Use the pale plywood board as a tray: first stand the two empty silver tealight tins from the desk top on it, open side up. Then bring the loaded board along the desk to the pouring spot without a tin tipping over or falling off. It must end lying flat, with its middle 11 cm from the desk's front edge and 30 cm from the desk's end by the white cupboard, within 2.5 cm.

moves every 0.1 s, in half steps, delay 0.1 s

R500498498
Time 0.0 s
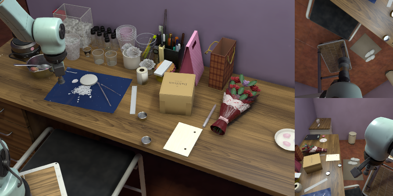C541 R420716521500600500594500534040e397596463

R506504500
R518514505500498500500
R535530513500494500500
R553546522500492500500
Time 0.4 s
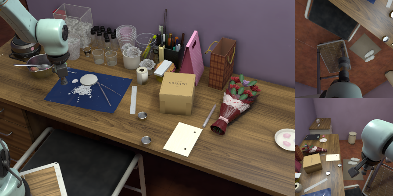C541 R424720523500600500593500536040e399599467

R564556529500492500500
R568560531502490500500
R570562529502490500500
R572564529500490500500
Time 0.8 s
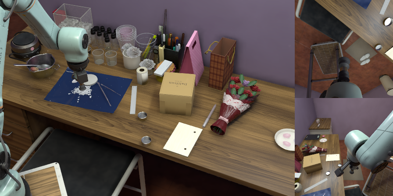C541 R439733530499600499591501542040e410610479

R572564531500490498500
R570562531502490498500
R570562529502490500500
R570562529502490500500
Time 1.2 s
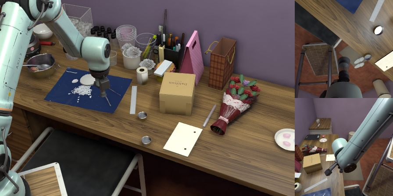C541 R455748537500600499587501549040e422624489

R570562529502490500500
R570564529500490498500
R568566529500490498500
R566566529502490500500
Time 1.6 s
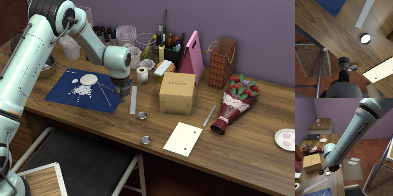C541 R472765545500600499582501557040e435641495

R562566526502490500500
R554568524502492500500
R539560517502494498500
R522544508500494498500
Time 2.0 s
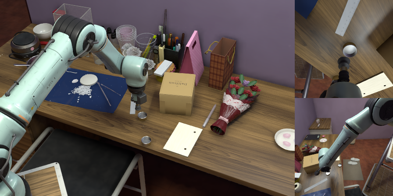C541 R482778550500600500579500561040e444659497

R508524503
hold
R500498498
hold
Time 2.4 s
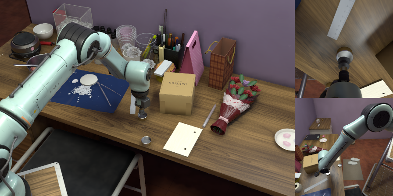C541 R483781550500600499578500562040e445663498

hold
hold
R498496498
R496494498
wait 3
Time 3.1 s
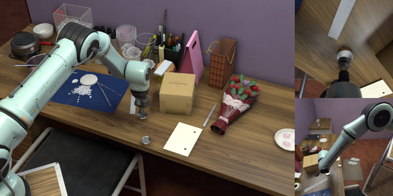C541 R483781550500600500578500562040e444663498

R502510496
R504524496500500500460
R502528498
R498526498
R498520498
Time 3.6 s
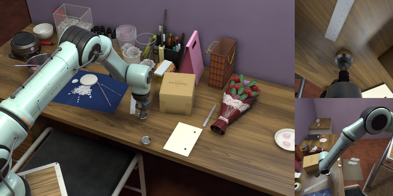C541 R484787550500600499578500562000e445668499

R500512498
hold
hold
hold
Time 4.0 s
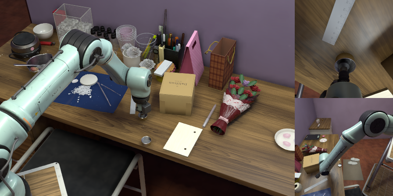C541 R484788550500600500578500562000e445669499

R500486496
R507472492
R536468478
R567476465
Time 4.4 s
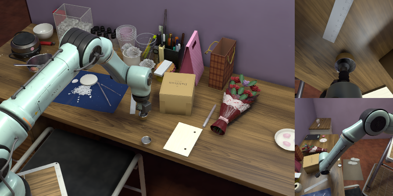C541 R485785549500600499578500562000e447666497

R585486454
R590494450
R594496450
R594496450
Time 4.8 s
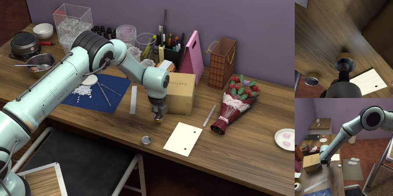C541 R507783539500600499578500562000e459669489

R590498452
R581498454
R561502466
R540504479
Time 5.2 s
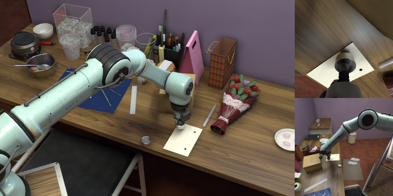C541 R523783530500600499578501562000e468675481

R517504487
R504500494
hold
hold
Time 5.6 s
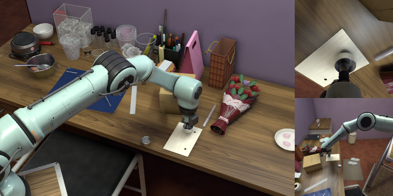C541 R527784528500600499578500562000e469677480

R498504502
R498512502
R498512500
R498506498502500500530
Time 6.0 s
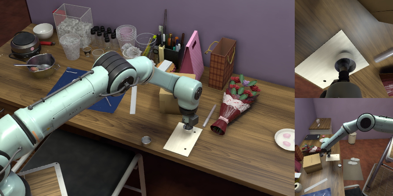C541 R527786529500600499578500562000e469679481

hold
hold
hold
R498498498
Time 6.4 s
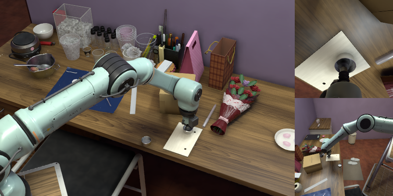C541 R527787529500600500578500562040e469679481

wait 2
R500478498
R494456498
R469452490
R439460482
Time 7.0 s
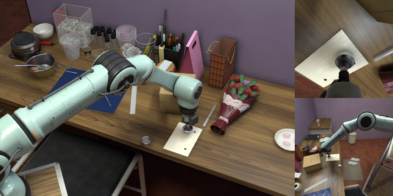C541 R524780528500600500578500562040e468671480

R420474474
R410490470
R406496469
R408498469
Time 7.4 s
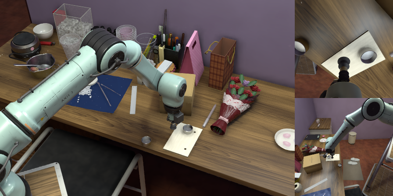C541 R505778522500600500578500562040e460654483

R412502472
R422506474
R443512482
R469516490
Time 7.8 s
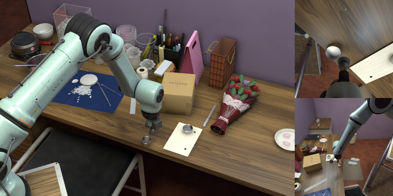C541 R490779518500600500578500562040e453648487

R486510495
hold
hold
R500510498
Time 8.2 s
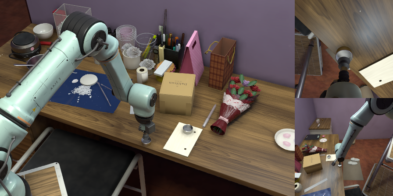C541 R487781517500600500578500562040e452649488

R500522498500500500460
R498528498
R498526498
R498520498
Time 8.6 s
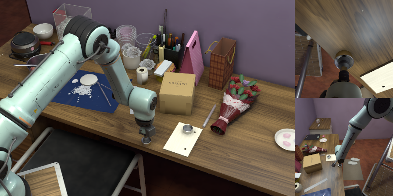C541 R487788517500600500578500562000e453654489

R498512498
hold
R500502498
hold
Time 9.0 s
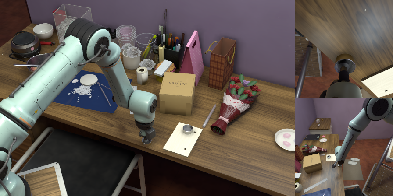C541 R487788517500600500578500562000e453655489

hold
R498488498
R504476496
R529470490
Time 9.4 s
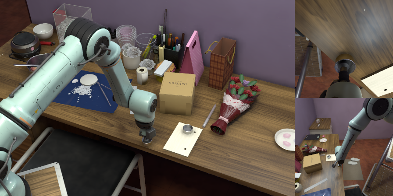C541 R488786517500600500578500562000e453653489

R555474484
R578484479
R586494476
R584498476
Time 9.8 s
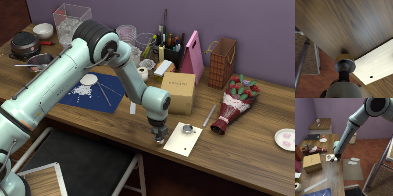C541 R503783513500600500578500562000e462655481

R574498479
R555502484
R533504490
R514502495
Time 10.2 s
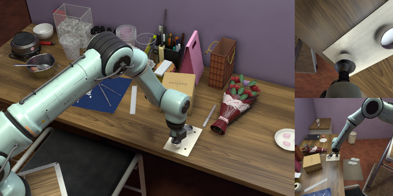C541 R516784510500600500578500562000e469660476

hold
R500498498
hold
R498500498
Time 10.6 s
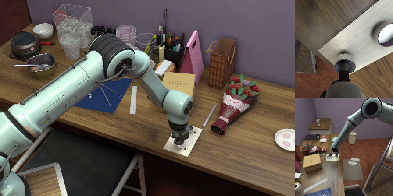C541 R517784510500600500578500562000e470660475

R498506498
R498512498
R500512498
R500506500500500500530
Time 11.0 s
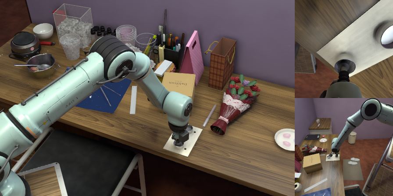C541 R517787510500600500578500562000e470662476

hold
R498500498
hold
hold
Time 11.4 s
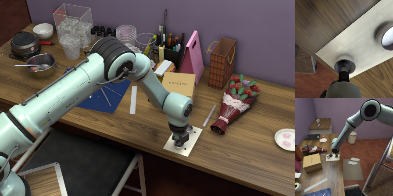C541 R517787510500600500578500562040e470662476

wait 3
R498500498
hold
hold
R500498498
hold
R500494498
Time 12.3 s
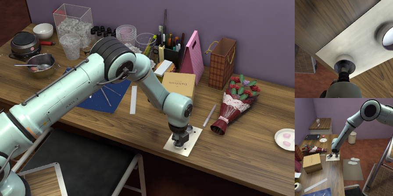C541 R517787510500600500578500562040e470663476

R498476498
R502456502
R516452527
R527464548
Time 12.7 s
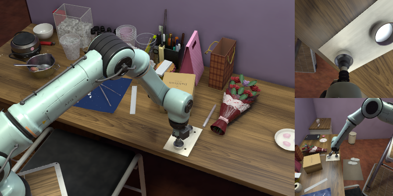C541 R519779514500600500578500562040e469659475

R525490544
R516508527
R507508513
hold
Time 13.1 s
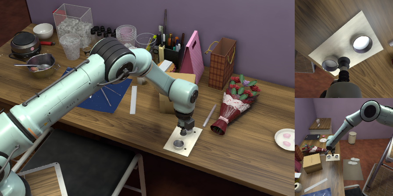C541 R522780519500600500578501562040e470664477

hold
hold
R498508500
R498522500500500500460
R498528498
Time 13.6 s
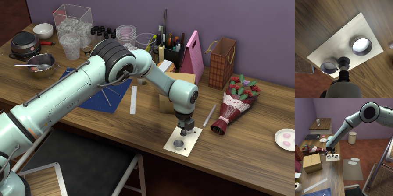C541 R522784520499600499578501562040e470667477

R498526498
R500518498
R498512498
hold
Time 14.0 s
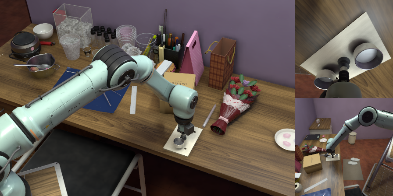C541 R522788520500600500578500562000e470671478

hold
hold
R500484498
R502470494
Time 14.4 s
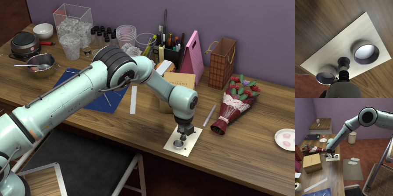C541 R522787520500600500578501562000e470670478

R518464475
R535470456
R554480444
R567492439
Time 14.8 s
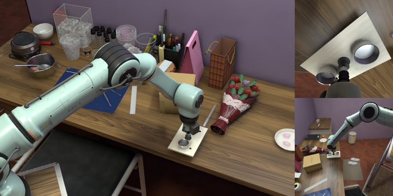C541 R531781510500600500578501562000e474666472

R576498441
R582498448
R586498452
R587498458
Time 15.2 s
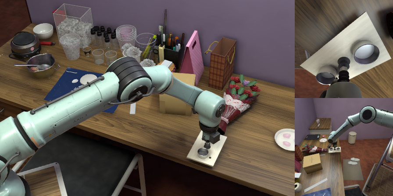C541 R550781499499600499578501562000e482675463

R589498466
R590498476502498498500
R571498485e490638499
R539496487500502498500e484606503
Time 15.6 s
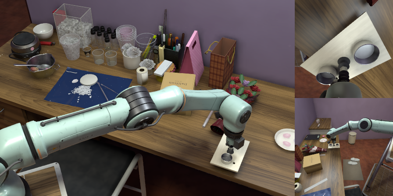C541 R566781495499600500578500563000e483700459

R517496489e490550501
hold
hold
R498498500
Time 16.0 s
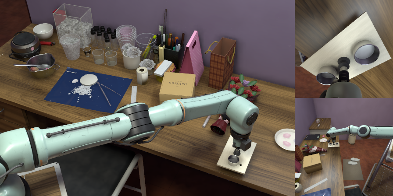C541 R567781494500600500578500562000e482706460

hold
hold
R500496500
hold
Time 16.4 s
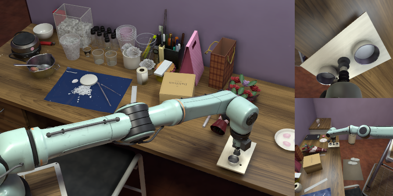C541 R567781494500600500578500562000e482706460

R498498502
R492506505e508478495
R486514499e513466489
R488518493e509478491
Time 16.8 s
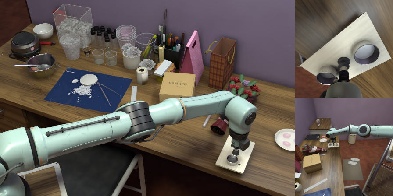C541 R566784494500600500578500562000e484702459

R490520495e502500494
R494516500e498514498
R498512498
R500508498
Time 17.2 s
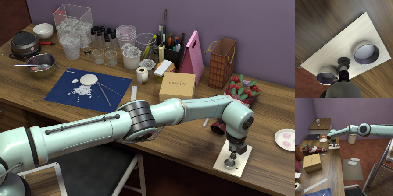C541 R565787494500600500578500562000e484704458

R500504498500500500530
hold
hold
hold
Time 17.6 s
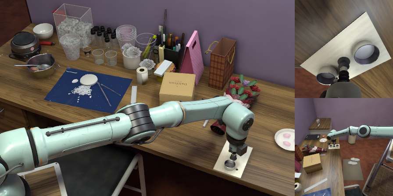C541 R565788494500600500578500562040e483706459

hold
hold
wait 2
R498472500
R494450500
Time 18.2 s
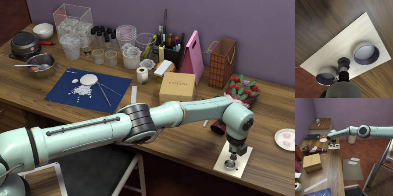C541 R565786494500600500578500562040e484702458

R481446487
R460458471e514370473
R445476460
R439494456
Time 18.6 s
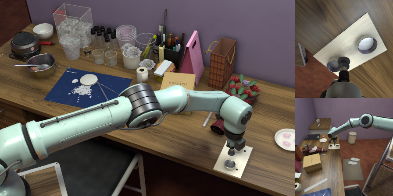C541 R559778491500600500578500562040e487676453

R452508467
R471512480
R487508491
hold
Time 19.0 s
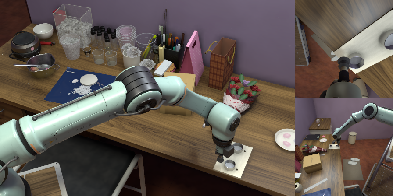C541 R551780484500600500578500562040e487669451

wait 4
R498498500
hold
hold
hold
R500512498
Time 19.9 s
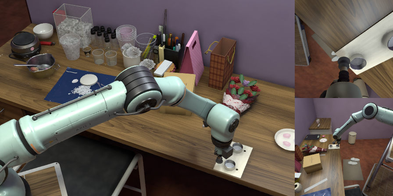C541 R551780485500600500578500562040e487669451

R500524496500500500460
R500528496
R498526496
R498520498
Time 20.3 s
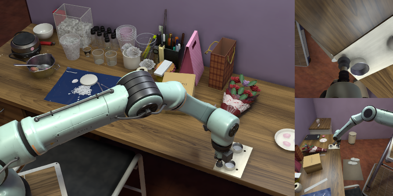C541 R551786484500600500578501562000e487674452

R498512500
hold
hold
R502492498
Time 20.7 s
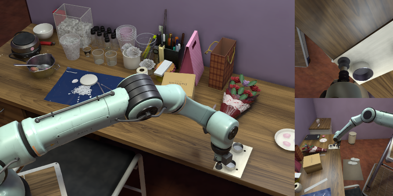C541 R551788484500600500578500562000e487676452

R508486499
R524486498
R538492497
R546496497
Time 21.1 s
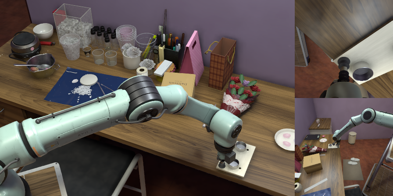C541 R557786484499600500578501562000e488679451

R550498498
R548498497
R542498497
R532498498
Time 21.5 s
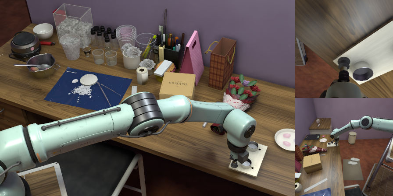C541 R567786484499600500578501562000e488694452

R520498497
R510498497
hold
hold
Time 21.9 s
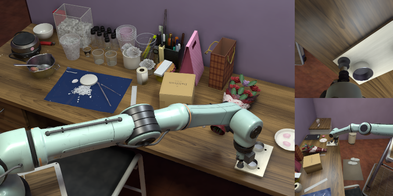C541 R569786484500600500578501562000e486702453

hold
R500500500
R500504498
R498508498
R498506498500500500530
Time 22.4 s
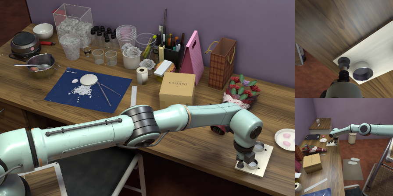C541 R569787484500600500578500562000e486704453

R500502500
hold
hold
hold
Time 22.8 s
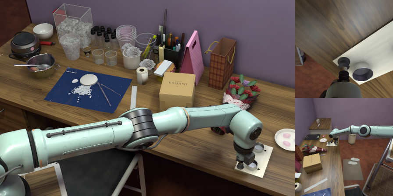C541 R569788484500600500578501562040e485707454

hold
hold
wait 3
R496496496
hold
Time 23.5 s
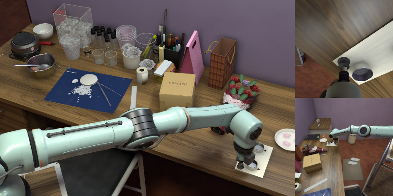C541 R569788484499600500578501562040e485705454

hold
hold
R498480500
R498458500
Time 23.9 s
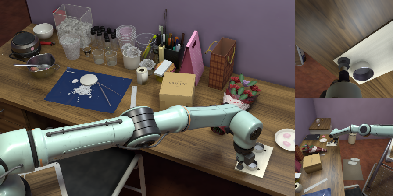C541 R569786484500600500578501562040e486702453

R494428496
R488408493
R477400488
R467406486
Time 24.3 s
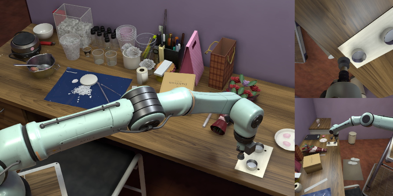C541 R567769483500600500578500562040e489677449

R469426486
R479452488500500500500
R490476495
R496490498
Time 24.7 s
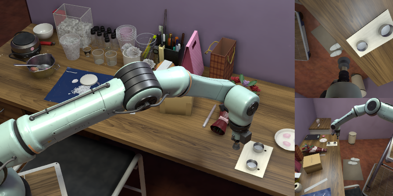C541 R562758481500600500578500562040e487661446

hold
hold
hold
hold
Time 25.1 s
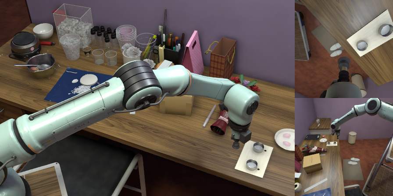C541 R562758481500600500578500562040e487661446

hold
hold
hold
hold
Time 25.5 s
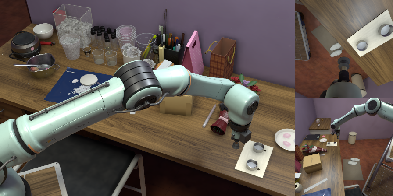C541 R562758481500600500578500562040e487661446

hold
hold
hold
hold
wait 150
done
